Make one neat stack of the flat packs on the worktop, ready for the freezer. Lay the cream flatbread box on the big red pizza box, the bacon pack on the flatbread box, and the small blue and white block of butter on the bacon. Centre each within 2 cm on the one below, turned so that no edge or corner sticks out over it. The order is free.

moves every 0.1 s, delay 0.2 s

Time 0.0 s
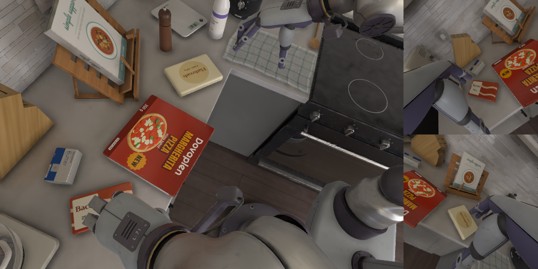C564 R551597357500600500411500545106t516488636i528615637m505616638r482616634 L488603257500600500589500455106t517512636i528385637m505384638r482384634

hold
Rt500498500i500503499m500501500
Rt500491496i501512494m500507496r500503498
Rt499482490i502520488m500516490r499508495
Rt502477485i503523482m500522484r498517489
Rt501482485i502518483m500520483r497524482
Rt503489489i501509490m500511489r498517486
Rt499495494i501504495m500507493r499508492
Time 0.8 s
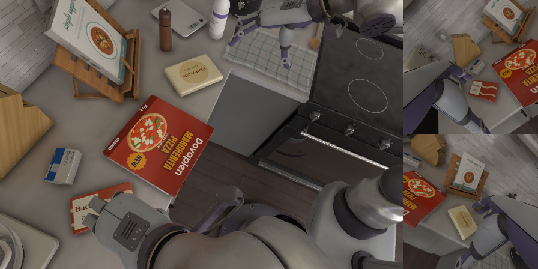C564 R551597357500600500411500545106t516470626i531635625m506632628r481625628 L488603257500600500589500455106t517512636i528385637m505384638r482384634

Rr499505494
Rt498500500i500499501m500501500r500502498
R497503502500501500500t500502502i500497502m500499501
R493506506501502499500t500505504i500496503m500497502
R487512511502504498500t500501500i500499500m500499500
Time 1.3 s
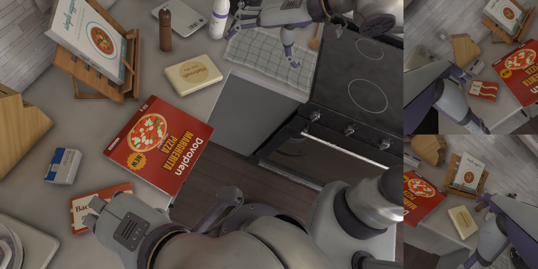C564 R551597357500600500411500545106t517459616i532644615m506645616r479644612 L488603257500600500589500455106t517512636i528385637m506384638r482384634

R481517515502507498500t500499498
R474523519503509498500
R471526523504510497500i500501500
R468529525504511496500
R468529525504510497500
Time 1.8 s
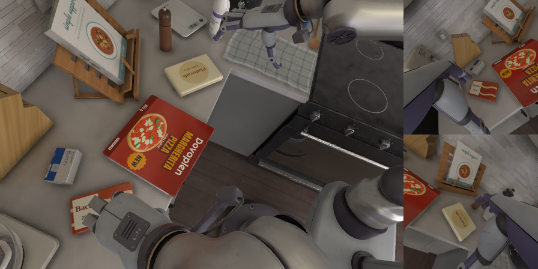C564 R543604364503600503416501554106t516461617i532642616m506643616r479644613 L488603257500600500589500455106t517512636i528385637m506384638r482384634

R468530526505510497500
R468529526505511497500
R469531524505511497500
R472535522505511497500
R476538519504511496500
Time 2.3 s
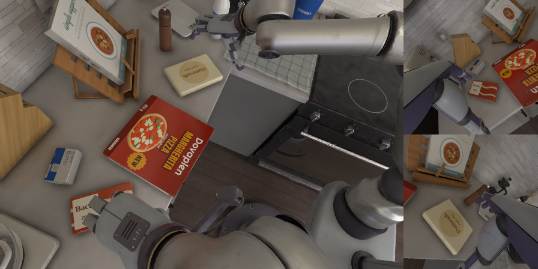C564 R525620378511599508428503570106t516461617i532643616m505643616r479644613 L488603257500600500589500455106t517512636i528385637m505384638r482384634

R482540514504510496500
R488539510504509497500
R493533505504507498500
R496526502503505499500
R498520501
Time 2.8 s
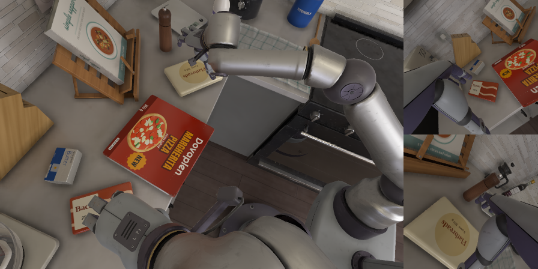C564 R514641387520597512444502583106t516461617i532643616m506643616r479644613 L488603257500600500589500455106t517512636i528385637m506384638r482384634

R500511501
R500504500500500500500
hold
hold
R500501500
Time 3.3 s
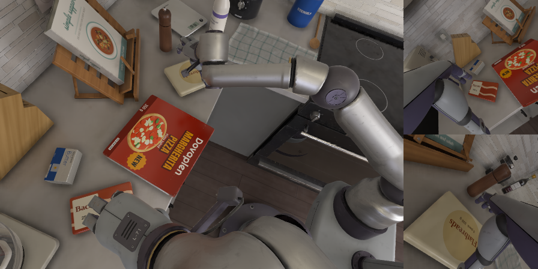C564 R513650388522597514448500585106t516461617i532643616m505643616r479644613 L488603257500600500589500455106t517512636i528385637m506384638r482384634

R500505500
R501510500
R500513500
R500512500
R500507499
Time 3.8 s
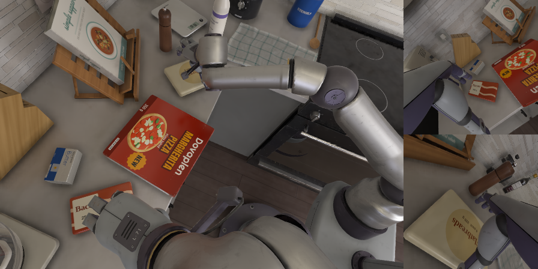C564 R513653388522597514448500585106t516461617i532643616m505643616r479644613 L488603257500600500589500455106t517512636i528385637m506384638r482384634

hold
hold
Rt500505505i499494505m500495505r501495505
R499499500t500509509i499489510m500490510r501489510
Rt500511509i499488510m500489510r501488510
Rt500511508i499489510m500488510r501488510
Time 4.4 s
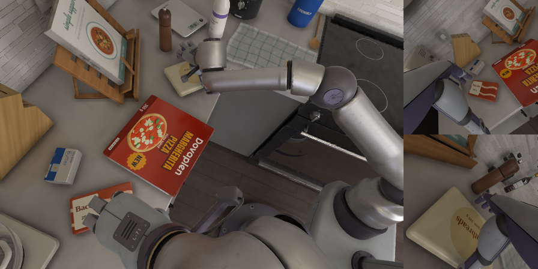C564 R513655387522597514447500585106t516462617i531641618m506642618r480642614 L488603257500600500589500455106t517512636i528385637m506384638r482384634

Rt500508506i499488509m500488509r501489508
Rt500506504i499488508m500488508r501489508
Rt501499500i500497500m500501498r500496503
R501502500499500499500t501501499i500495500m500503496
Rt501509502i500493501m500500497
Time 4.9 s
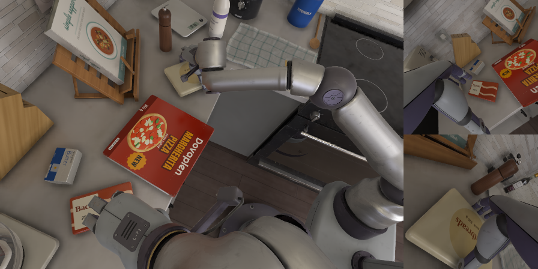C564 R513655388521597514447499585106t516475629i530627632m506624634r482623630 L488603257500600500589500455106t517512636i528385637m505384638r482384634

Rt500511503i500492502
Rt499511504i500489504m500493503r500499500
Rt499511504i499487506m500494503r500495502
Rt499511504i499487506m500495503r501494503
Rt499513503i500487505r500495502
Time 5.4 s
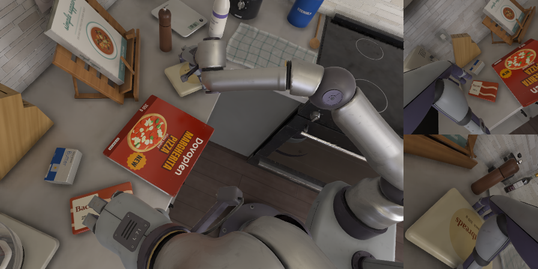C564 R513655388522597513447500585106t517479630i529624631m505623631r482623630 L488603257500600500589500455106t517512636i528385637m505384638r482384634

Rt499513504i500487505r500497501
Rt499512503i500487504r500496501
R500500500i500486505m500496501
R500494499t498511503i500486505
R500486498i500486505
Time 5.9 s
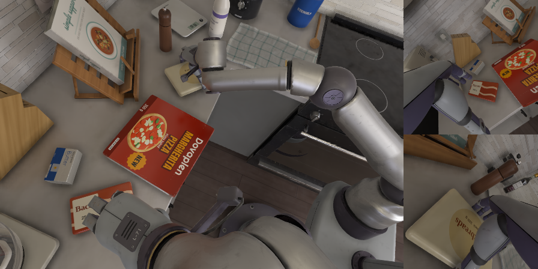C564 R513655388522597514447500585106t517480631i529624632m505622633r482621632 L488603257500600500589500455106t517512636i528385637m506384638r482384634

R499479496500498500500i500486504m500495501
R498475494500494500500i500487504
R497476490500489500500i500487504
R496480486500485500500i500487504
R494484482500483500500t498511502i500487504
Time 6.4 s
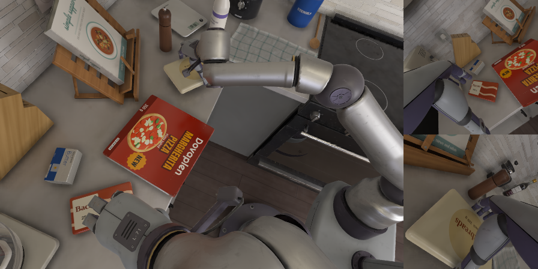C564 R512646385521597515442500581106t517480631i529624632m506622633r482620632 L488603257500600500589500455106t517512636i528385637m505384638r482384634

R493487479500482500500i500487504
R493491478500482500500i500487504
R493494477499482500500t497510502i501487505r500495501
R493497477499482500500i501487505
R493498477500482500500i501487505
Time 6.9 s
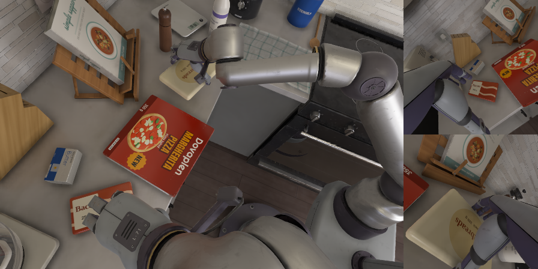C564 R509639375515596521418500558106t517481631i529624632m505622633r482620632 L488603257500600500589500455106t517512636i528385637m505384638r482384634

R493499477500482500500i501487504r500496501
R493499477500482500500t497509502i501487504
R493499478499483500500i501487504
R492499476499482500500i501487504
R493499477500482500500i501487504
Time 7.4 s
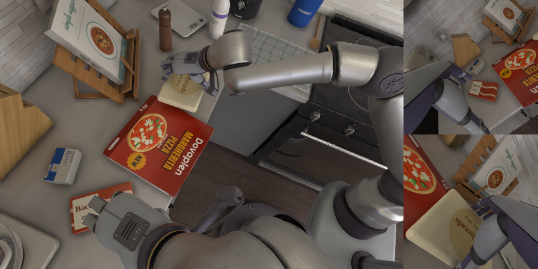C564 R505639362507596526403500526106t516480631i529624632m505622633r482620631 L488603257500600500589500455106t517512636i528385637m505384638r482384634

R493499477500483500500i501487504r500495502
R493499477499482500500i501488504r500495502
R493499477499482500500i501488504r500495502
R493499478500482500500i501488504r500494502
R492500477500482499500i501488504r500494502
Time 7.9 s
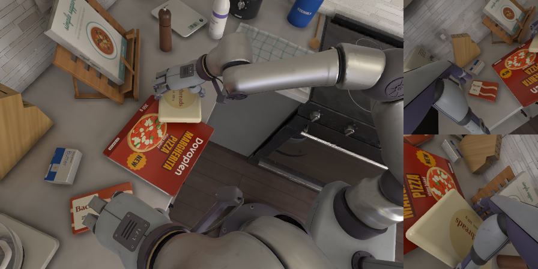C564 R500639349498597526400500492106t516480631i529624632m505622633r482620632 L488603257500600500589500455106t517512636i528385637m505384638r482384634

R493500477500482499500i501488504r500494502
R493499478500482500500i501488504r500493502
R493499478500482500500t498509502i501488504r500493502
R492500477500482500500i501488504r500493502
R493499477500482500500i502488504r500493502
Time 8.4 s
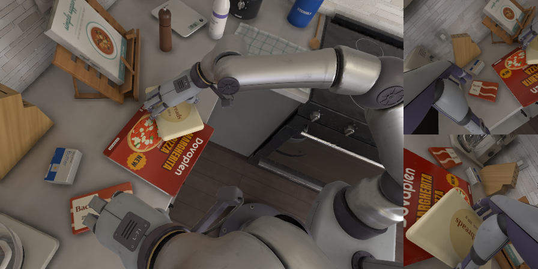C564 R496639337490596524409501459106t516480631i529624632m506622633r482620632 L488603257500600500589500455106t517512636i528385637m505384638r482384634

R493500478500482500500i502488504r500493502
R493501478499482500500i502488504r500493502
R493503478499482500500i502488504r499493502
R493505479500482500500i502488504r499493502
R494508482500483500500i502488504r499493502
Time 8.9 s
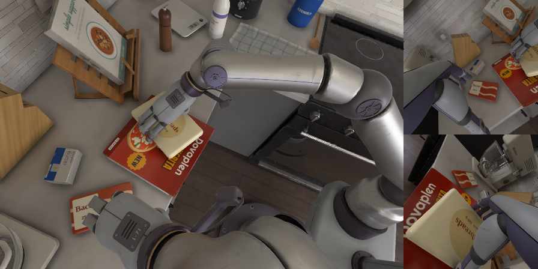C564 R492640324482597519428500430106t516480631i529624632m505622633r482619633 L488603257500600500589500455106t517512636i528385637m505384638r482384634

R495510487500488500500i502488504r499493502
R497510493500493500500t497508501i502488504r499493502
R499506497i502488504r499493502
Ri502488504r499493502
Ri502489504r499493502
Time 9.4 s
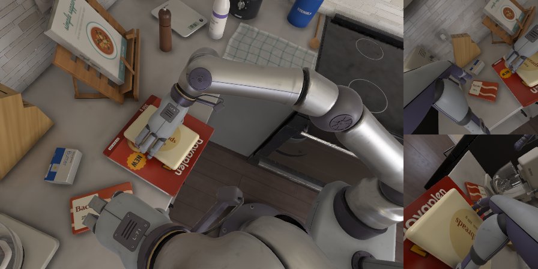C564 R489645316478596515447501415106t516480631i529624632m505622633r482619633 L488603257500600500589500455106t517512636i528385637m505384638r482384634

Ri502489504r499493502
Ri502489504r499493502
R500501499500499500500i502489504r499493502
R499504498499498500500i502489504r499493502
R499506498i503489504r499493502
R499505499i503489504r499493502
R500502499t496508502i503489504r499492502
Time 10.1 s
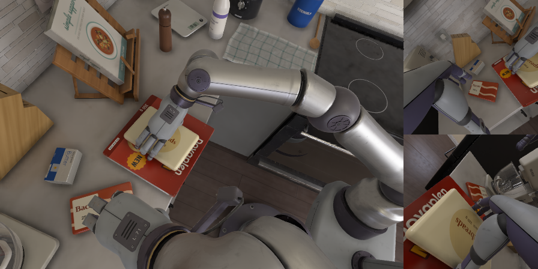C564 R489646316478597514448500415106t516480631i529624632m505622633r482619633 L488603257500600500589500455106t517512636i528385637m506384638r482384634

Ri503489504r499492502
Ri503489504r499492502
R500501500500499499500i503489504r499493502
Ri503489504r499493502
Ri503489504r499493502
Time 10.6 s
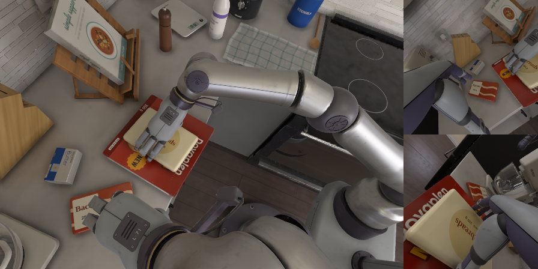C564 R489647316477596513448499415106t516479631i529624633m506622634r482619633 L488603257500600500589500455106t517512636i528385637m506384638r482384634

Rt497509502i503489504r499492502
R500499500500500500500i503489504r499492502
Ri503489504r499492502
Ri503489503r499493502
Rt498508502i503489503r499493502
R500500500i502491503m500496501r499494502
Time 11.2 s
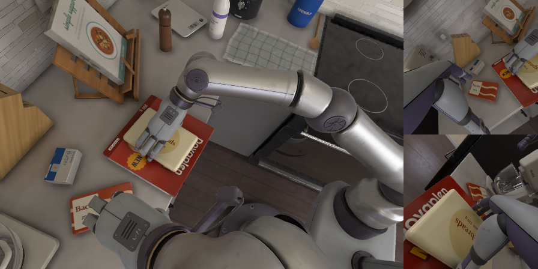C564 R488647316477597512449499414106t516479631i529623633m506622634r482619633 L488603257500600500589500455106t517512636i528385637m506384638r482384634

Rt497503501i501497501m500499500r500497501
R501500500501500499500t500499500i500501500m500501500r500500499
Rt500499499i500501499m500501499r500501499
Rt502499499i500501499m500502499r500501499
Rt503498499i500502499m500502498r500502499
Rt500496497i500504497m500504496r500504497
Rt499491494i501508493m500510493r499510492
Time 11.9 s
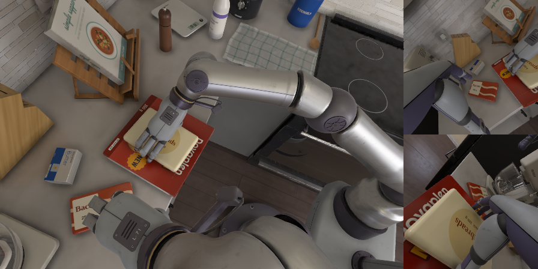C564 R489647316477597513449500414106t517477629i530626631m505624632r482621631 L488603257500600500589500455106t517512636i528385637m506384638r482384634

Rt498490491i501509492m500510493r499514489
R500501500t499494494i501507494m500509494
Rr499507495
Ri500501499
hold
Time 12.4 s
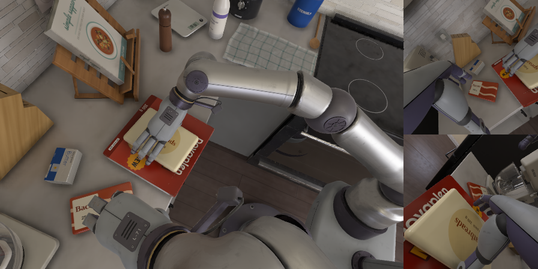C564 R489647316478597513449500414106t516465621i531637622m505636623r480636620 L488603257500600500589500455106t517512636i528385637m505384638r482384634

hold
R501492500 L494504502501497499500
R502482501500501500500 L486509505502494499500
R508473505499503500500 L476516508503490498500
R515468509499506499500 L469519511505486498500
R527470516498509499500 L465523512505484498500
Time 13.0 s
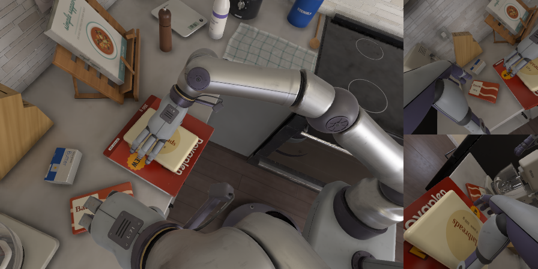C564 R489643316478597513448500414106t516465621i531637622m505638623r480638619 L485605258501600502591500459106t517512636i528385637m506384638r482384634

R537476521497512500500 L462525513506483498500
R543485526497513499500 L461525514506483498500
R546490526498513499500 L460525513506483498500
R546493527498513499500 L462526513506483498500
R547493527497513499500 L463529513506482498500
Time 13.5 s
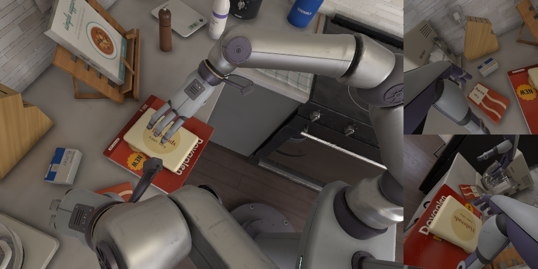C564 R505630326481597513433497426106t516465621i531637622m505638623r480638619 L465617265505599513599497487106t517512636i528385637m505384638r482384634

R547494527497513498500 L467534512506482497500
R547493527497513498500 L473537509506483497500
R547493527498513499500 L481537506505485498500
R546493528498513499500 L489533503504487499500
R547492528498513499500 L494526502503492500500
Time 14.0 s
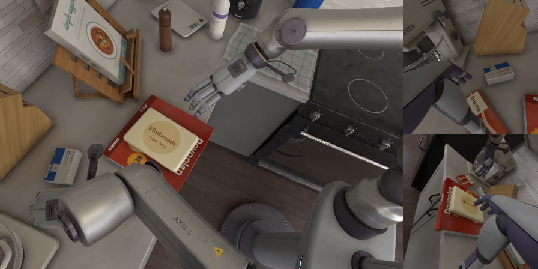C564 R531626341486598513417495445106t516465621i531637622m505638623r480638619 L447634272505597526598490519106t517512636i528385637m506384638r482384634

R545493526497513498500 L497518502501497500500
R546493527497513499500 L498509501
R543494526498512499500
R539494523499511499500
R531495518498509498500
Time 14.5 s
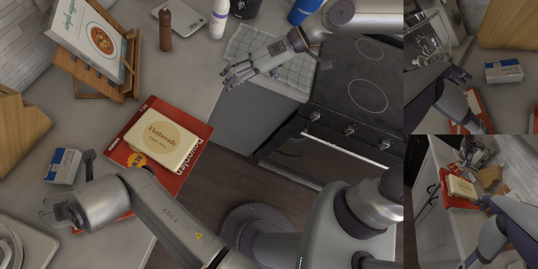C564 R556622356490599511406494467106t516465621i531637622m506638623r480638619 L443647274502595530594488531106t517512636i528385637m506384638r482384634

R523496514499507499500
R515498509500504499500
R508499504500502499500
hold
hold
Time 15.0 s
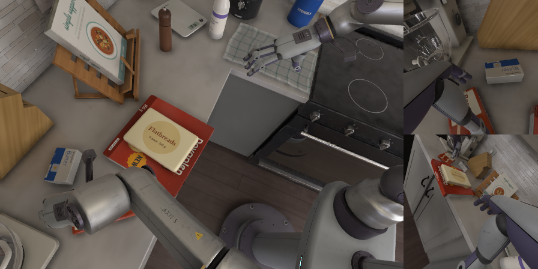C564 R572620365493599510402494483106t516465621i531637622m505638623r480638619 L443647273502595530594488531106t517512636i528385637m506384638r482384634

hold
L499507500
L498513501499499499500
L498515501
L500513501
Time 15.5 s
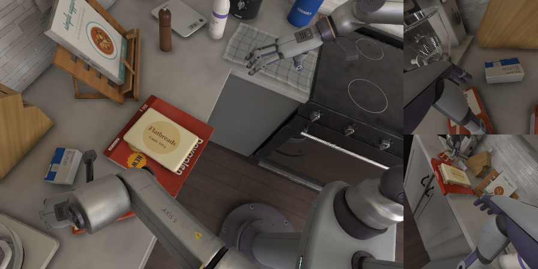C564 R573620365493599510402495483106t516465621i531637622m505638623r480638619 L443649273503595530594488531106t517512636i528385637m506384638r482384634

R500500500 L504508501500501500500
L509502504500503500500
L513502505500509499500
L514502506500514499500r500503501
L513501505500516499500
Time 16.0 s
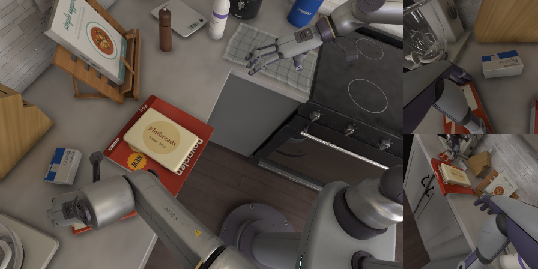C564 R573620366493599510402495483106t516465621i531637622m506638623r480638619 L445653275504596528595488529106t517512636i528385637m505384638r482382633

L513501505500517499500r500504501
L514501504500516499500
L515502503500516499500r500504501
L516502502500516499500m500501500
L517501501500516499500
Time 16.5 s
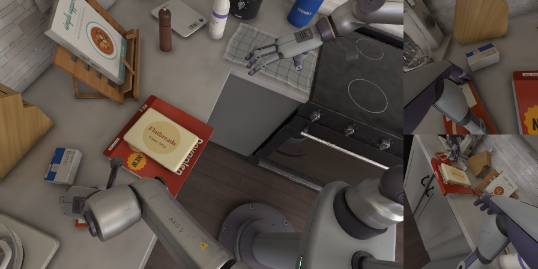C564 R573620366493599510402495483106t516465621i531637622m505638623r480638619 L453653277512596525599488499106t517512636i528385637m505384638r482383633

L520501500500517498500
L521501498499516498500
L524502495499513499500i500501500
L528502492499509499500
L529501490499505499500
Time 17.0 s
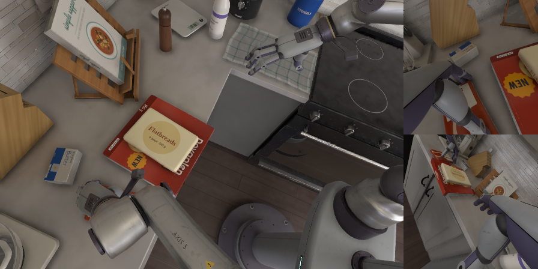C564 R573620366493599510402495483106t516465621i531637622m505638623r480638619 L463653277518597519594488470106t517512636i528385637m506384638r482384634

L529501490498502498500r500503501
L523501491
L516500494499499499500m500501501
L508495497
L501487499500500501500i500499500
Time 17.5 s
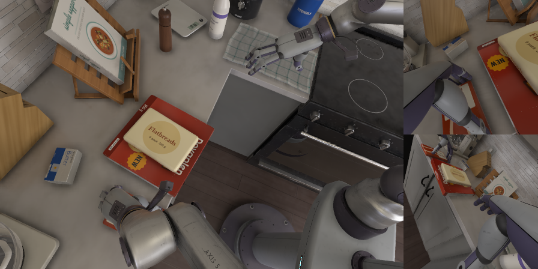C564 R573620366493599510402495483106t516465621i531637622m506638623r480638619 L477653272520597515592487463106t517512636i528386637m505384638r482384634

L499478496499500507500
L502475492498499512500m500500499r500499500
L507482489498499512500r500498499
L510491486499500511500
L511495485499501510500
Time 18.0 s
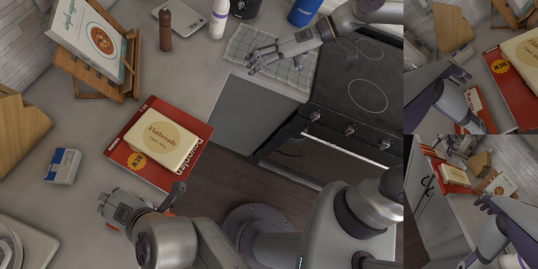C564 R573620366493599510402495483106t516465621i531637622m506638623r480638619 L478644269508599512594497465106t517512636i528385637m505385638r483386634

L511497486499501509500r500499500
L510499487499500508500
L507500490500500506500
hold
hold
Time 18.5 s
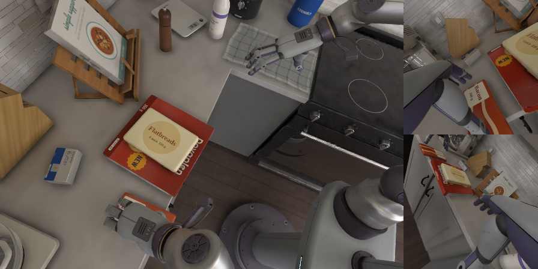C564 R573620366493599510402495483106t516465621i531637622m506638623r480638619 L483642261490599510593513465106t517512636i528385637m506385637r482384634

L500500500
Li500501500m500501500r500501500
L505500498499499503500t500494501i499506501m500507500r501506500
L513498494498498508500t500489501i499512501m500512500r501512500
L521497491498497512500t500488501i499514501m500513501r501512500
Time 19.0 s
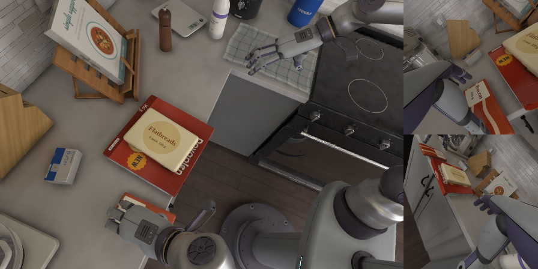C564 R573620366493599510402495483106t516465621i531637622m505638623r480638619 L484642260488599510592515465106t517512636i528386637m506385637r482385634

L526497489498496516500t500488500i499511500m500513500r501512500
L527502490497495518500t500489500i499510500m500512500r501512500
L525510491497495518500t500489500i499510500m500512500r501512500
L517521494497495517500t500489500i499510500m500512500r501512500
L507528498497495517500t500490500i499510500m500512500r501512500
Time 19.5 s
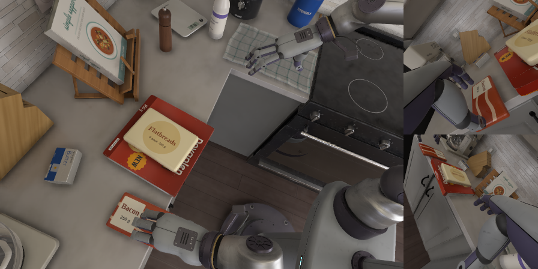C564 R573620366493599510402495483106t516465621i531637622m506638623r480638619 L495641255461592503587539470072t517493637i527404638m506406638r484404634

L500532502496495517500t500490500i499511500m500512500r501512500
L497532503496495517500t500491500i499513500m500512500r501512500
L491525504497496513500t500490500i499514500m500512500r501512500
L482516506498498508500t500490500i499514500r501512500
L479509507499499504500t500489500i499507500m500506500r500506500
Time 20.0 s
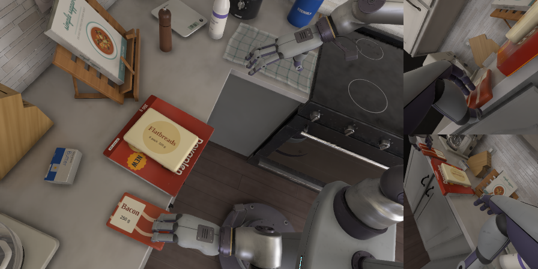C564 R573620366493599510402495483106t516465621i531637622m506638623r480638619 L496655254434575494574563474037t517478637i525423638m505425638r486424634

L480507506i500504499m500502500r500504500
L485506504t502492498i499506498m500504499r501507500
Lt503484497i499507499m500504499
Lt504479495i500506499m500503499
L494506500t504479496
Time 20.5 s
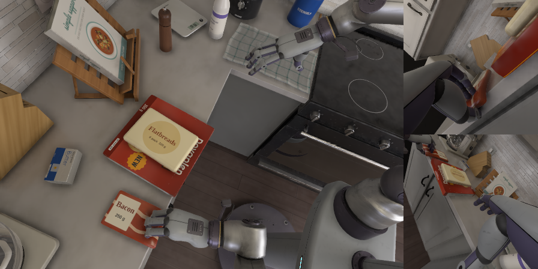C564 R573619365493599510402495483106t516465621i531637622m505638623r480638619 L489657257429571493570567475028t514480638i524437636m506435637r487436634

hold
L495506500
L496505499
L496505499
L497504499
L498504499
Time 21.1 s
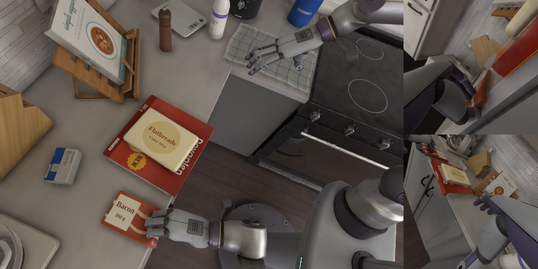C564 R573619366493599510402495483106t516465621i531637622m505638623r480638619 L490657257430571493570567475024t515478637i523438637m506436636r487438634

L498504499
L498503499
L498502499
L499502499t502484497m500503499r500501500
L500501499
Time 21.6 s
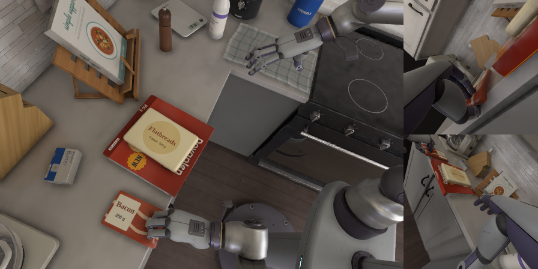C564 R573620366493599510402495483106t516465621i531637622m506638623r480638619 L490656256429571493570567475022t515474637i524436637m505434637r487438634

L500500498m500504499r500502500
L500499498i499507498
L501499498t502487497r500502499
L502498499m500505498
L502497499i499508498
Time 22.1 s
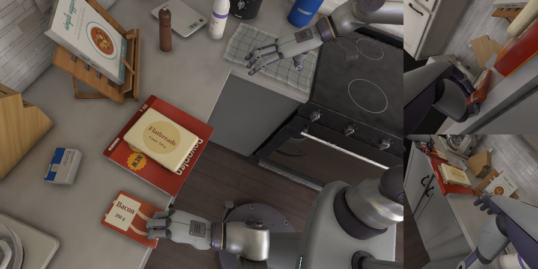C564 R573620366493599510402495483106t516465621i531637622m505638623r480638619 L491656256430571493570567475019t516470637i524435638m505434638r487439635

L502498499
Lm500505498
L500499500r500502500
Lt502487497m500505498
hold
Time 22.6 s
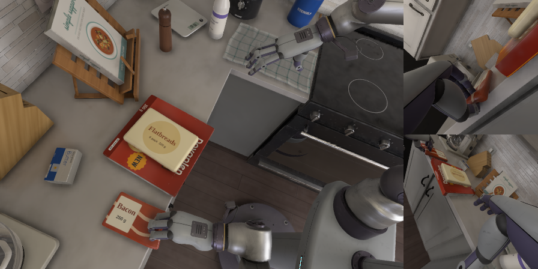C564 R573620366493599510402495483106t516465621i531637622m505638623r480638619 L492655255430571492570566475018t516469637i524436638m506434638r487440634

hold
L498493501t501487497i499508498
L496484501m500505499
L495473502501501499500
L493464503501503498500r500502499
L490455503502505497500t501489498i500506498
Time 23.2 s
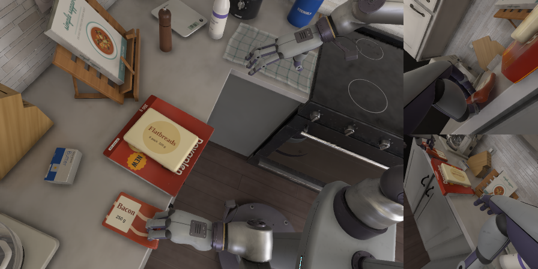C564 R573620366493599510402495483106t516465621i531637622m505638623r480638619 L490650256430571493570566475017t516469637i523437638m505435638r487441634

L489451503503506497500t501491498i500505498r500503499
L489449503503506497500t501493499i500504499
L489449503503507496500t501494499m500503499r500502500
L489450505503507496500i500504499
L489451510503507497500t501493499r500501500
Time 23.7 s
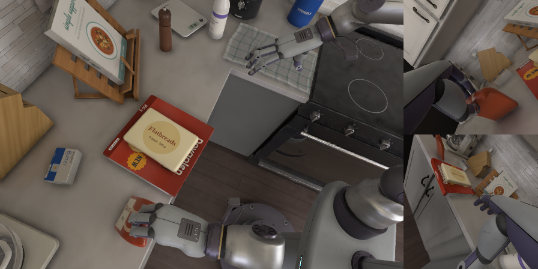C564 R573620366493599510402495483106t516465621i531637622m506638623r480638619 L485625258435576502572563470018t516470637i524436639m506436638r488442634

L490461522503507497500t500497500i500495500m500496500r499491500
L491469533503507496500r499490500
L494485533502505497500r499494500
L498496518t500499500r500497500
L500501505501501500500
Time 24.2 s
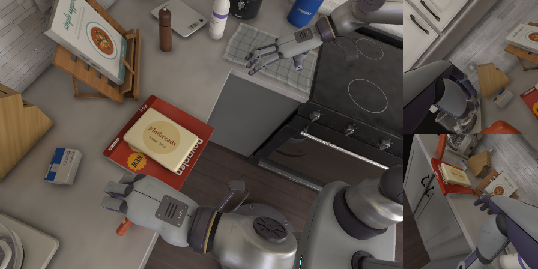C564 R573620366493599510402495483106t516465621i531637622m505638623r480638619 L480603270441580515572559464013t516464637i524435638m506435638r487435634

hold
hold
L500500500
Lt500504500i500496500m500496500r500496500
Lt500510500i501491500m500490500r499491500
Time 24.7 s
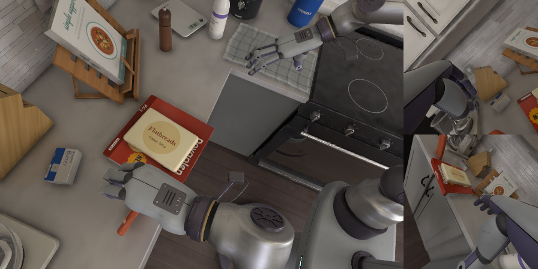C564 R573620366493599510402495483106t516465621i531637622m506638623r480638619 L480603273442580516572559464013t517463637i524434638m506434638r487433634

Lt500515500i501486500m500487500r499487500
Lt500517500i502484500m500484500r499490500
Lt500517500i502483500m500485500r499487500
Lt500514500i501486500m500485500r499487500
Lt500509500m500491500r499487500
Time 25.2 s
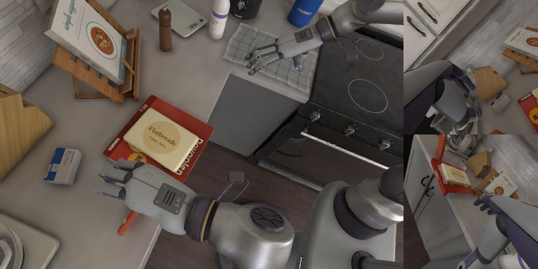C564 R573620366493599510402495483106t516465621i531637622m505638623r480638619 L480603273442580516572559464047t516480637i525417638m506417638r486420634

hold
hold
hold
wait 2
L500504493500501497500t500495500i500503500m500504500r500504500
L500508486500502493500t500494500i499509500m500505500r501509500
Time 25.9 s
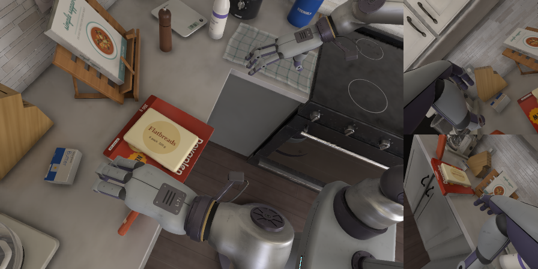C564 R573620366493599510402495483106t516465621i531637622m505638623r480638619 L480603273442580516572559464070t516492637i526406638m505406638r484405634

L499515480500503489500t500494500i499509500m500505500r500505500
L499522477500505487500t500495500i500504500m500505500r500505500
L497527481500505486500t500496500i500503500m500505500r500503500
L496531489500505485500t500501500m500501500
L496532496500504488500t500496500i500504500m500501500
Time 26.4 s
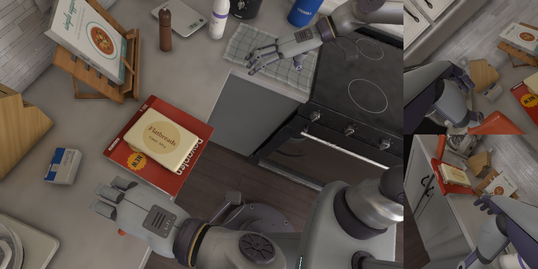C564 R573620366493599510402495483106t516465621i531637622m505638623r480638619 L480610265455587519578549460056t517485637i526414638m506412638r485412634

L496529499500502492500t500499500i500500499m500501500
L497522501t500497500i500501500m500502500
L498516501t500499500i500499500m500501500
L499509501i500499500
L500503500500501500500
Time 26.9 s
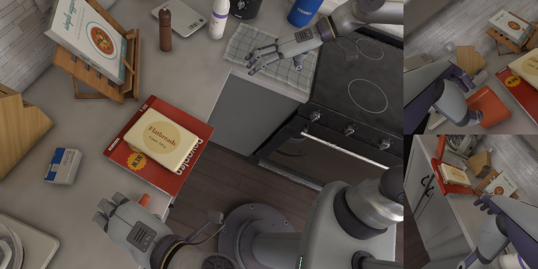C564 R573620366493599510402495483106t516465621i531637622m506638623r480638619 L479626262473594521583534456050t517482637i525416638m505415638r485414634

hold
hold
L499501501t500497500i500503500m500503500r500503500
Lt500492500i499508500m500509500r501509500
Lt500488500i499512500m500512500r501513500
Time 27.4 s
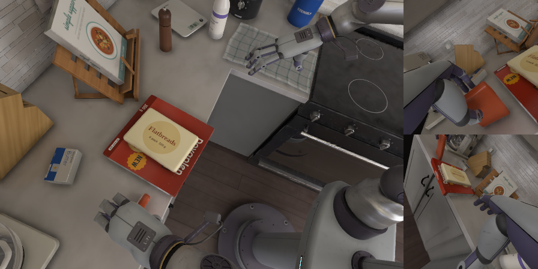C564 R573620366493599510402495483106t516465621i531637622m506638623r480638619 L479628262473594521583534455050t517481637i526415638m506415638r485414634

Lt500489500i499512500m500512500r501513500
L500501500t500490500i499512500m500512500r501512499
Lt500490500i500505500m500505500r501506499
Lt500496500i500505500m500505500r500504500
Lt500496500
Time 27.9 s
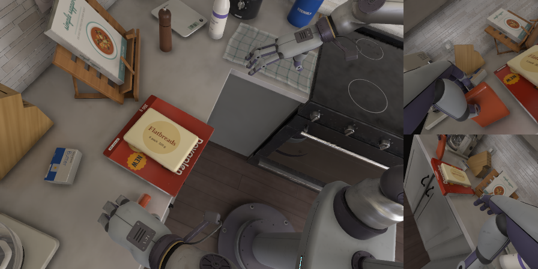C564 R573620366493599510402495483106t516465621i531637622m506638623r480638619 L478629262473594521583534455021t517468637i524431638m506431638r487431634

Lt500495498i500504499m500503499r501507500
Lt501487496i499507498m500505498r501507500
Lt501486495i499508497m500505498
Lt500488497
Li500506498
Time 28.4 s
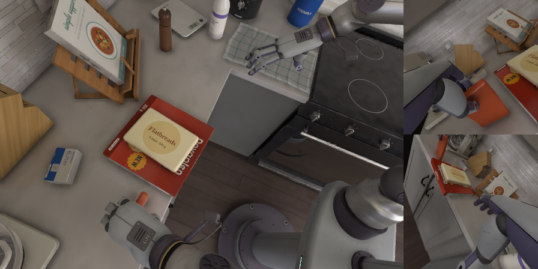C564 R573620366493599510402495483106t516465621i531637622m506638623r480638619 L478629262473594521583534455010t517462637i524436638m506436638r487438634

Lt500490497
Lt500491497i500505499m500503499r500502499
L499498500t500493498i500504499m500502499
L497492502t500495499i500503500m500502500
L494485504t499496499i500502500
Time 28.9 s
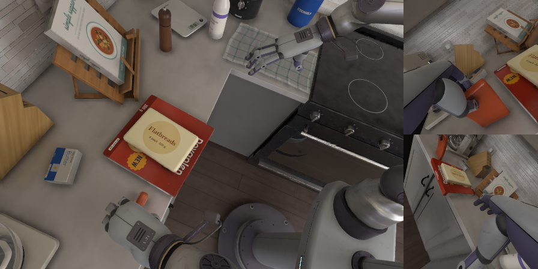C564 R573620366493599510402495483106t516465621i531637622m505638623r480638619 L478629262473594521583534455008t517462637i523437638m506437637r487441634

L489475506501500501500t499496499r500502500
L486466509501500502500r500502500
L485460515502501503500t499496499
L486460523502502504500
L491470534503502505500t499496499i500502499
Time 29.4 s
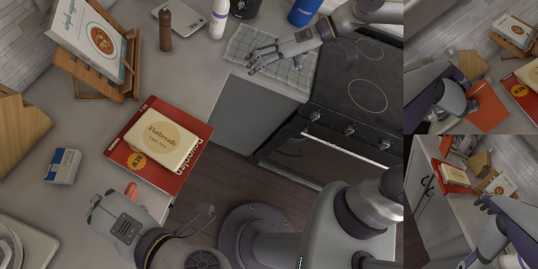C564 R573620366493599510402495483106t516465621i531637622m505638623r480638619 L473617266472593522582535455010t517463637i523437638m505438638r488442634

L498482545503502505500
L504492550503501505500t499497499r500501500
L508499551503501504500
L509503550503502504500
L510504550503502505500
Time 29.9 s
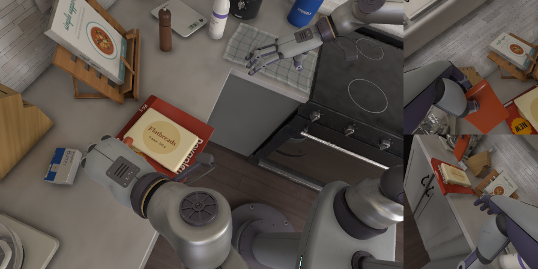C564 R573620366493599510402495483106t516465621i531637622m506638623r480638619 L471606288466590528577544454010t517464637i523437638m506438638r488442634

L509503548503502505500
L509503546503502504500
L507503539503502503500
L506502532502501503500
L504501524501501502500
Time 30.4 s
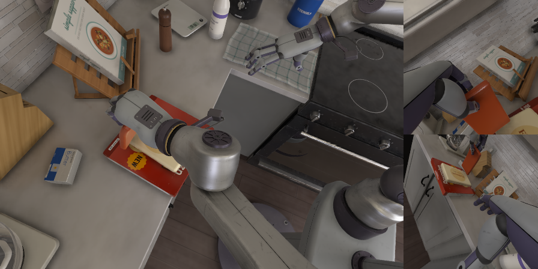C564 R573620366493599510402495483106t516465621i531637622m506638623r480638619 L476608315460586533572551454011t517465637i523437638m506438638r488443634

L503500517
L501499507501500501500
hold
hold
hold
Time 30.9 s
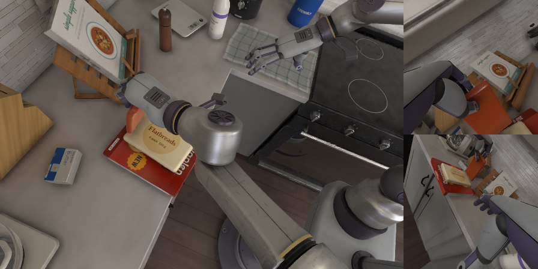C564 R573620366493599510402495483106t516465621i531637622m505638623r480638619 L477608325458584535570554454011t517465637i523437638m505438638r488443634

hold
L500500500
hold
hold
hold
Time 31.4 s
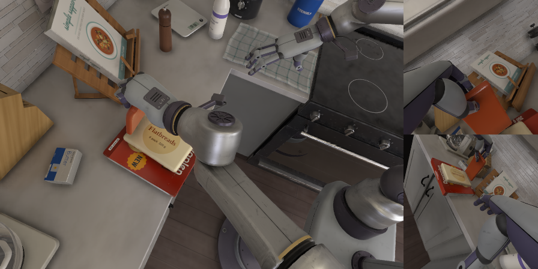C564 R573620366493599510402495483106t516465621i531637622m505638623r480638619 L477609324458584535570554454011t516465637i523437638m505438638r488443634

hold
hold
hold
hold
hold
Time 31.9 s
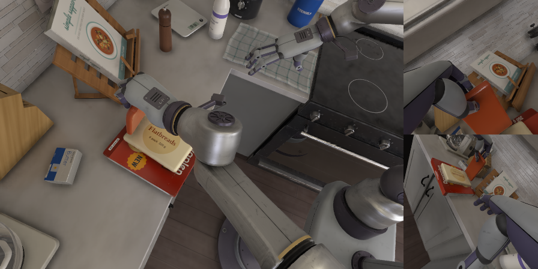C564 R573620366493599510402495483106t516465621i531637622m506638623r480638619 L477609324458584535570554454011t516465637i523437638m505438638r488443634

hold
hold
hold
L504504499
L508510498
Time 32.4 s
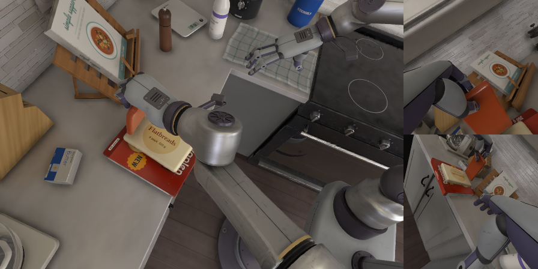C564 R573620366493599510402495483106t516465621i531637622m505638623r480638619 L477609324458584535570554454011t516465637i523437638m505438638r488443634

L511514497
L513516496500501499500
L517515492499501498500
L520513488498501497500
L522515486498501497500
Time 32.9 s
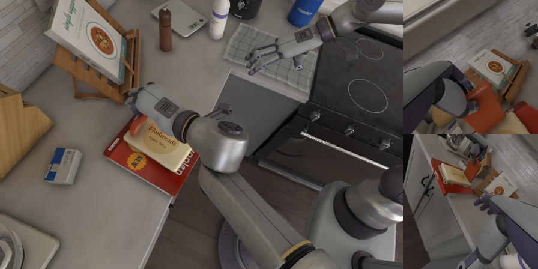C564 R573620366493599510402495483106t516465621i531637622m506638623r480638619 L482615323459584535570554453011t516465637i523437638m506438638r488443634

L522520484497500497500i500501500
L521524484497500496500
L518526486497501496500
L514526488498501497500
L511525490498500497500
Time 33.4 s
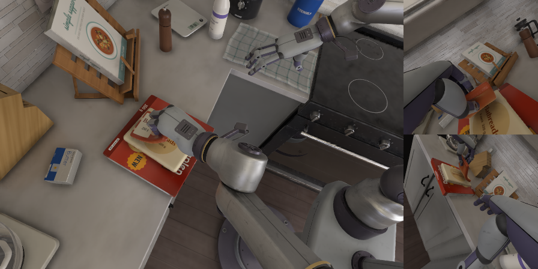C564 R573620366493599510402495483106t516465621i531637622m506638623r480638619 L494626315464588532573548451010t516465637i523437638m505438638r488443634

L507521493498500497500
L504518496498500498500
L502513497498500498500
L501509499
L500504499
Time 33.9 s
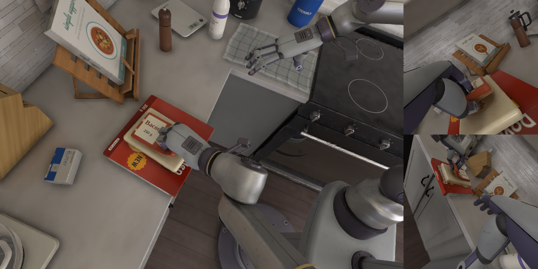C564 R573620366493599510402495483106t516465621i531637622m505638623r480638619 L499638310468590529574543449010t516465637i523437638m506439638r488443634

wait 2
L500501500
Lt500496499m500499500
L500500500t500508502i501488503m500487503r499487503
L500498500t500529502i503466503m500463504r497466505
L500497500t501540500i504459501m500451500r496452501
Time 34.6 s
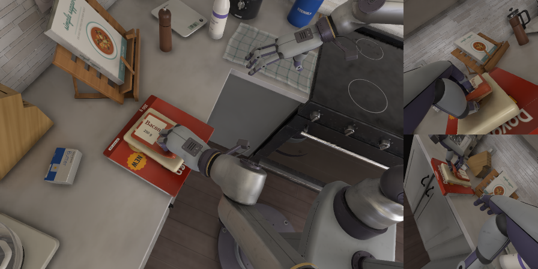C564 R573620366493599510402495483106t516465621i531637622m506638623r480638619 L499639310469591529575542448011t516465637i523437638m505438638r488442634

L501497500t501541496i504464497r496456496
L503500499t500536493i502479496m500480497
L505502499t500531490i501490497m500493498
L505500498t500522492
L505495497t499502499
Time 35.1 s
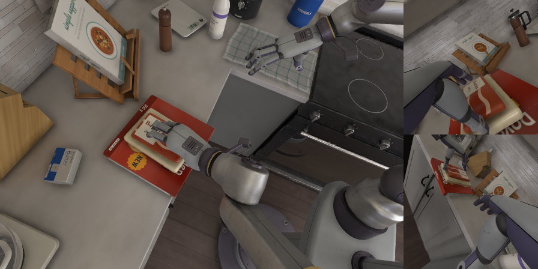C564 R573620366493599510402495483106t516465621i531637622m506638623r480638619 L500637310469591529575542448106t517512636i528387638m505386638r482385634

L506493497t499491504
L506491497t500489504
L505487497
L502485497t500497501
L494490497502499500500
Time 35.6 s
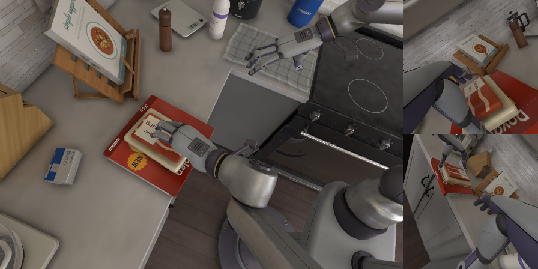C564 R573620366493599510402495483106t516465621i531637622m505638623r480638619 L503634308469591529575542448106t517514635i528385637m506384638r482384634

L484498498503497498500
L471501497504495497500
L460501495506493496500
L452501494507491495500
L448501494508490495500
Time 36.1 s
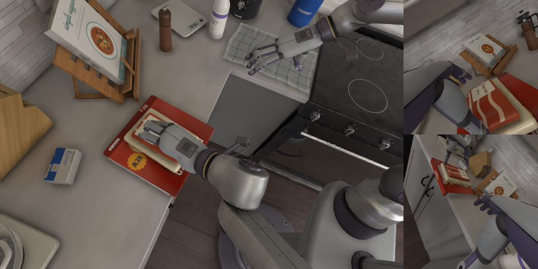C564 R573620366493599510402495483106t516465621i531637622m505638623r480638619 L494630307470590532579542455106t517513635i528385637m506384638r482384634

L447501493508490495500
L447501493508490495500
L445501493509490495500
L445501494509490495500
L445501494508490495500
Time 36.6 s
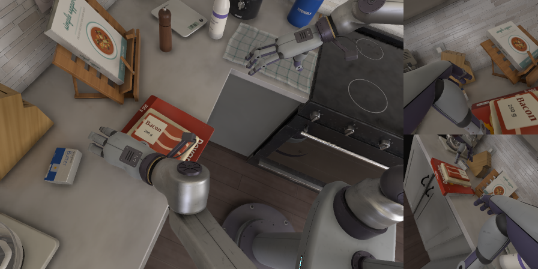C564 R573620366493599510402495483106t516465621i531637622m505638623r480638619 L465631303473588540589538476106t517513635i528385637m505384638r482384634

L446502494508490496500
L451508494508490496500
L456515495507490496500
L467522497506491496500
L479529499505493497500
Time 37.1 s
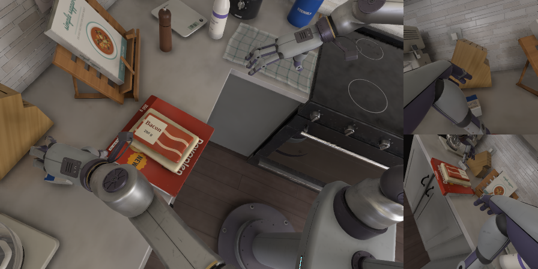C564 R573620366493599510402495483106t516465621i531637622m505638623r480638619 L436633300474583549595530499106t517513635i528385637m505384638r482384634

L488526500504495499500
L494520500502497500500
L498511500
hold
hold
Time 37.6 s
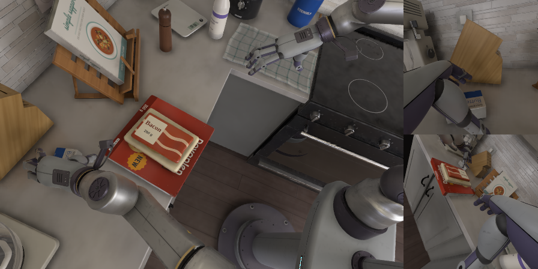C564 R573620366493599510402495483106t516465621i531637622m505638623r480638619 L428646299473581552596526510106t517513635i528385637m506384637r482384634

L499506500t500493501i500501500m500502500r500502500
L498512501t500488501i499507500m500508500r501507500
L497513500t500484501i499512501m500513501r501512500
L498509500t500487500i499513500m500513500r501512500
Lt500487500i499512500m500512500r501512500
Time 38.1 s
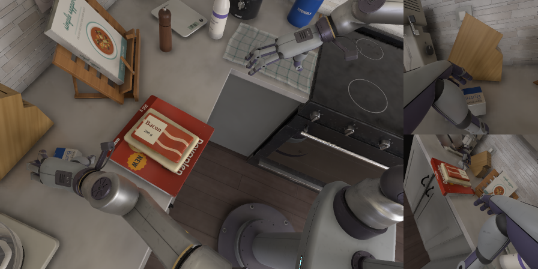C564 R573620366493599510402495483106t516465621i531637622m505638623r480638619 L427649299473581552596526510097t517503637i528390638m505389638r483389634

Lt500486500i499511500m500512500r500505500
Lt500485500i499512500m500512500r500498500
Lt500495500i499512500m500498500
Lt500498500i500499500
Li500500499m500502500r500501500
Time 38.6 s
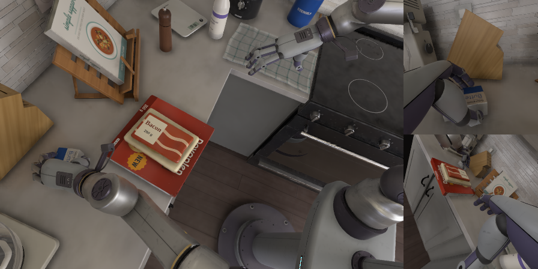C564 R573620366493599510402495483106t516465621i531637622m506638623r480638619 L427651299473581552596526510058t517482637i526409638m505406638r484398634

Lt500491499i500503500m500507499
Lt501486498i499509500m500509499r500503500
Lr500503500
Lt501486498i499510499m500506499
Lm500506499r500503500
Lt501485498
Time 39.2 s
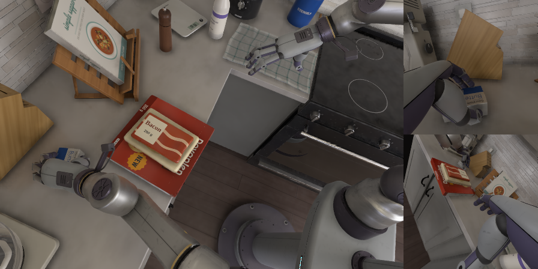C564 R573620366493599510402495483106t516465621i531637622m506638623r480638619 L427651299473581552596526510055t517481637i526411638m506408638r484400634

Lr500503500
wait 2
L498504495500502499500t500493499i500504500m500503500
L495507490500504499500t500501500i500501500m500501500r500499500
L496507491i500499500m500499500r500498500
L498506496499501499500t499501500i500499500m500498500r500497500
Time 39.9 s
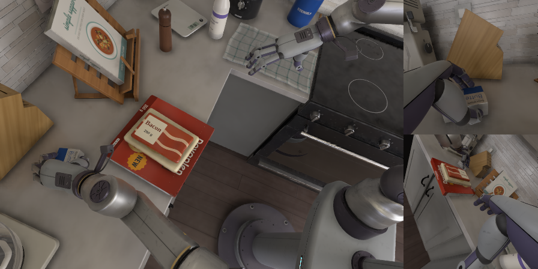C564 R573620366493599510402495483106t516465621i531637622m506638623r480638619 L427651298474581553596526508056t518481637i526410638m506408638r484403634

L499505498t498501500i500499500m500497500r500497500
Lt498502500i500499500m500496500r500496500
Lt498510500i501494500m500494500r499494500
Lt498512500i501494500m500497500r500497500
L500500500t499508500i500497500m500499500r500500501
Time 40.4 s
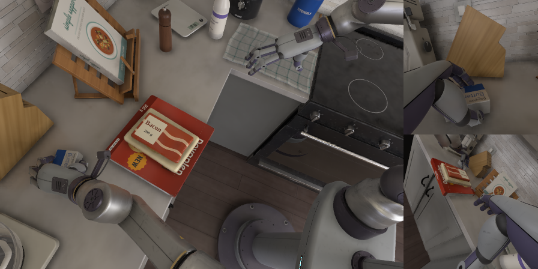C564 R573620366493599510402495483106t516465621i531637622m505638623r480638619 L426653297476581553597525506063t518485637i526407638m506404638r484399634

Lt499494500i499507500m500506500r501506500
L500502500t499490500i499512500m500512500r501511500
L500502499500500501500i499512500m500512500r501510499
Lt499497500i500501500r501511500
Lt500497499i500501500m500498500
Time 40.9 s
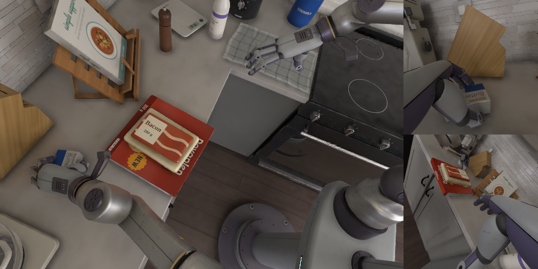C564 R573620366493599510402495483106t516465621i531637622m505638623r480638619 L426653296476581553597525506059t517485637i526409638m505410638r484404634

Lt500490498i500504499m500499499
Lt500486498i499508499m500501499
Lm500503499
Lt499484498i499511499m500506499
L500497501t499484498r500503499
L502491501i499512499m500506499
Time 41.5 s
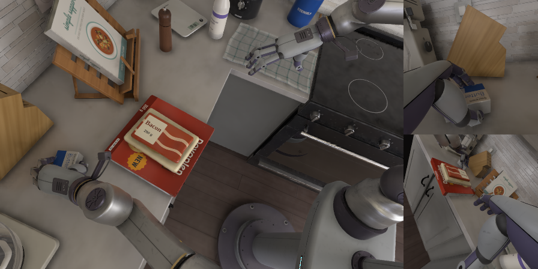C564 R573620366493599510402495483106t516465621i531637622m505638623r480638619 L426653296475581553596526506057t518483637i526411638m505411637r485411634

L504481502501497500500t500483497i499511499
L506469502501491500500i499509499
L510461503501487501500
L515457505500485501500
L523458508500483501500
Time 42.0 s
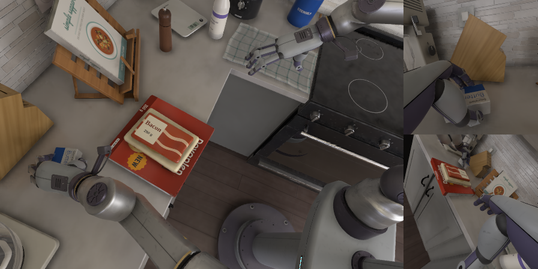C564 R573620366493599510402495483106t516465621i531637622m505638623r480638619 L427646297472580552596526512055t516484637i526413638m506412637r485412633

L534466512501483500500t502482497
L541477513501483500500
L546488516501483500500
L548496517500483500500
L548499517500483501500
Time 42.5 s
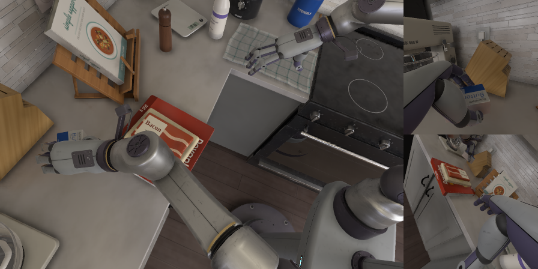C564 R573620366493599510402495483106t516465621i531637622m506638623r480638619 L441627301456579543587526541055t516484637i526412638m506412637r485412633

L549500517501483501500
L549501518501482500500
L549501518500482499500
L547502517500483500500
L541503514500485500500
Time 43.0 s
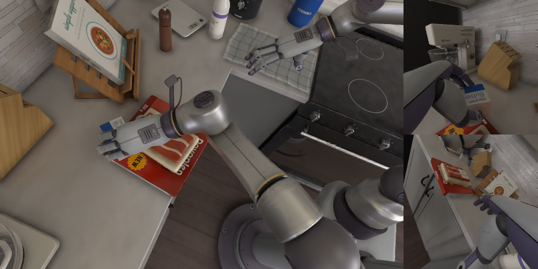C564 R573620366493599510402495483106t516465621i531637622m506638623r480638619 L467625310443577528569526568055t517484637i526412638m506412637r485412633

L535507513500487500500
L527510510500490500500
L516512505500494500500
L507510502500497500500
L503505501
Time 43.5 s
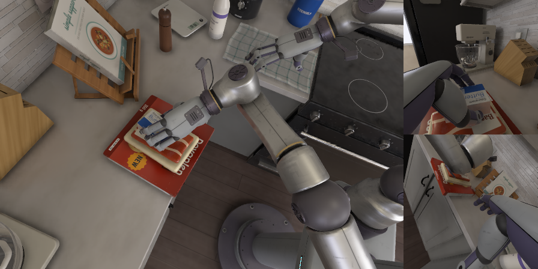C564 R573620366493599510402495483106t516465621i531637622m505638623r480638619 L487628317438577513549525583055t517484637i526412638m506412637r485412633

hold
hold
hold
L500504500500499499500t503482497
L500508501
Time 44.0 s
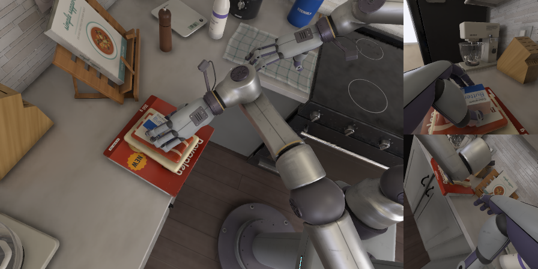C564 R573620366493599510402495483106t516465621i531637622m505638623r480638619 L489631318437577512547525585055t517484637i526412638m506412637r485412633

L500510501499499499500
L500508500
L500505500
hold
hold
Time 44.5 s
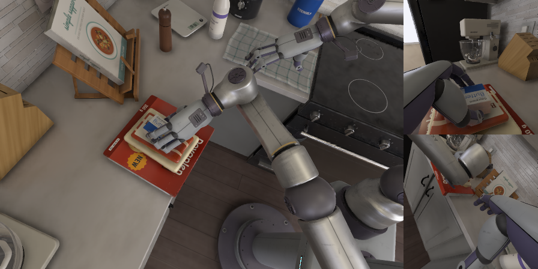C564 R573620366493599510402495483106t516465621i531637622m505638623r480638619 L489635318438578510546525585055t518484637i526412638m505412637r485412633

Lt500482498
L500501500t500487499i500507500m500503500r500501500
Lt500496500i500502500m500501500
L500501501t500501500i500499500m500499500r500499500
L500501501i500499500m500499500r500498500
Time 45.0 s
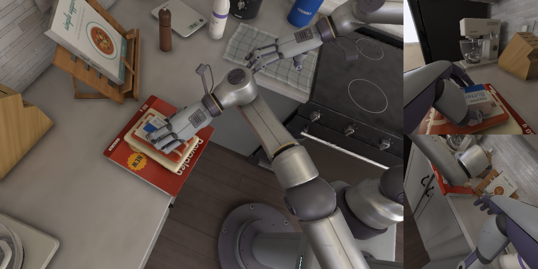C564 R573620366493599510402495483106t516465621i531637622m506638623r480638619 L489635318438578510546525585056t518484637i526412638m506412637r485412633

Lt500501500i500498500m500498500r500498500
Lt500502500i500498500m500498500r500497500
L500499500t500507500i500495500m500495500r499494500
L501493499t499511500i501489500m500489500r499489500
L502486497t499515500i501486500m500485500r499487500
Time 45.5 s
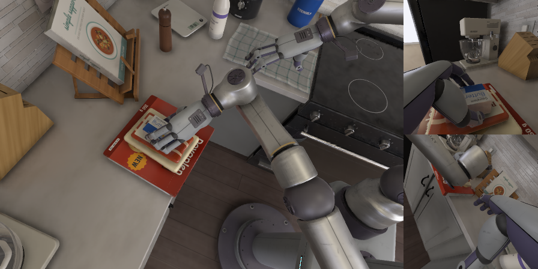C564 R573620366493599510402495483106t516465621i531637622m506638623r480638619 L489636318438578510546525585062t518487637i526408638m505409637r485409633

L505477494i501491500m500489500r499490500
L507471491m500495500
L508472489500504499500
L508476486500507499500
L510476483500509500500
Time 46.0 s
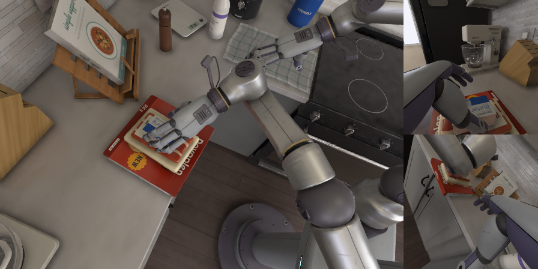C564 R573620366493599510402495483106t516465621i531637622m505638623r480638619 L491625315438578511547525585092t517503637i527395638m506394638r483395633

L513476479500512500500
L516474472500513499500
L515479472500512499500
L513485477499510499500
L510489482499507499500
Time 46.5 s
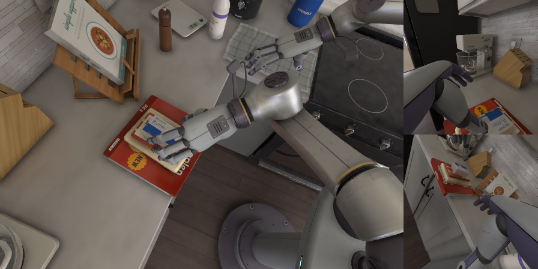C564 R573620366493599510402495483106t516465621i531637622m506638623r480638619 L498611304442578523563525574092t517503637i527395638m506394638r483394633

L506493488500504499500
L502497494500502499500
hold
L500500501
hold
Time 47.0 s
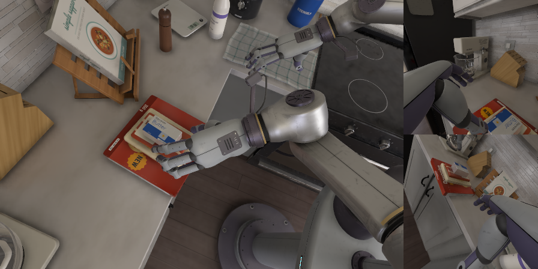C564 R573620366493599510402495483106t516465621i531637622m506638623r480638619 L502606297445578529570525567092t517503637i527395638m505394638r483394633

hold
hold
hold
hold
hold
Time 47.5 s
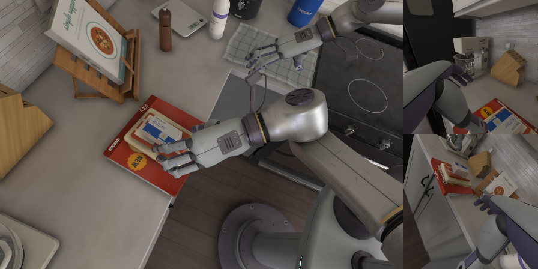C564 R573620366493599510402495483106t516465621i531637622m506638623r480638619 L502606297445579529570525567092t517503637i527395638m505394638r483394633

hold
hold
hold
hold
hold
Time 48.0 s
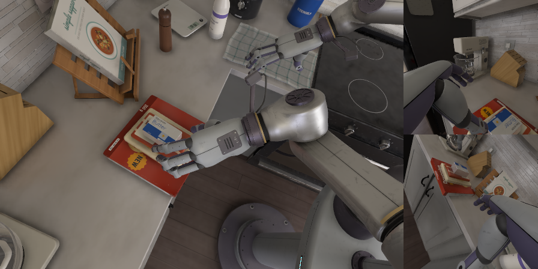C564 R573620366493599510402495483106t516465621i531637622m506638623r480638619 L502606297445579529570525567092t517503637i527395638m505394638r483394633

done
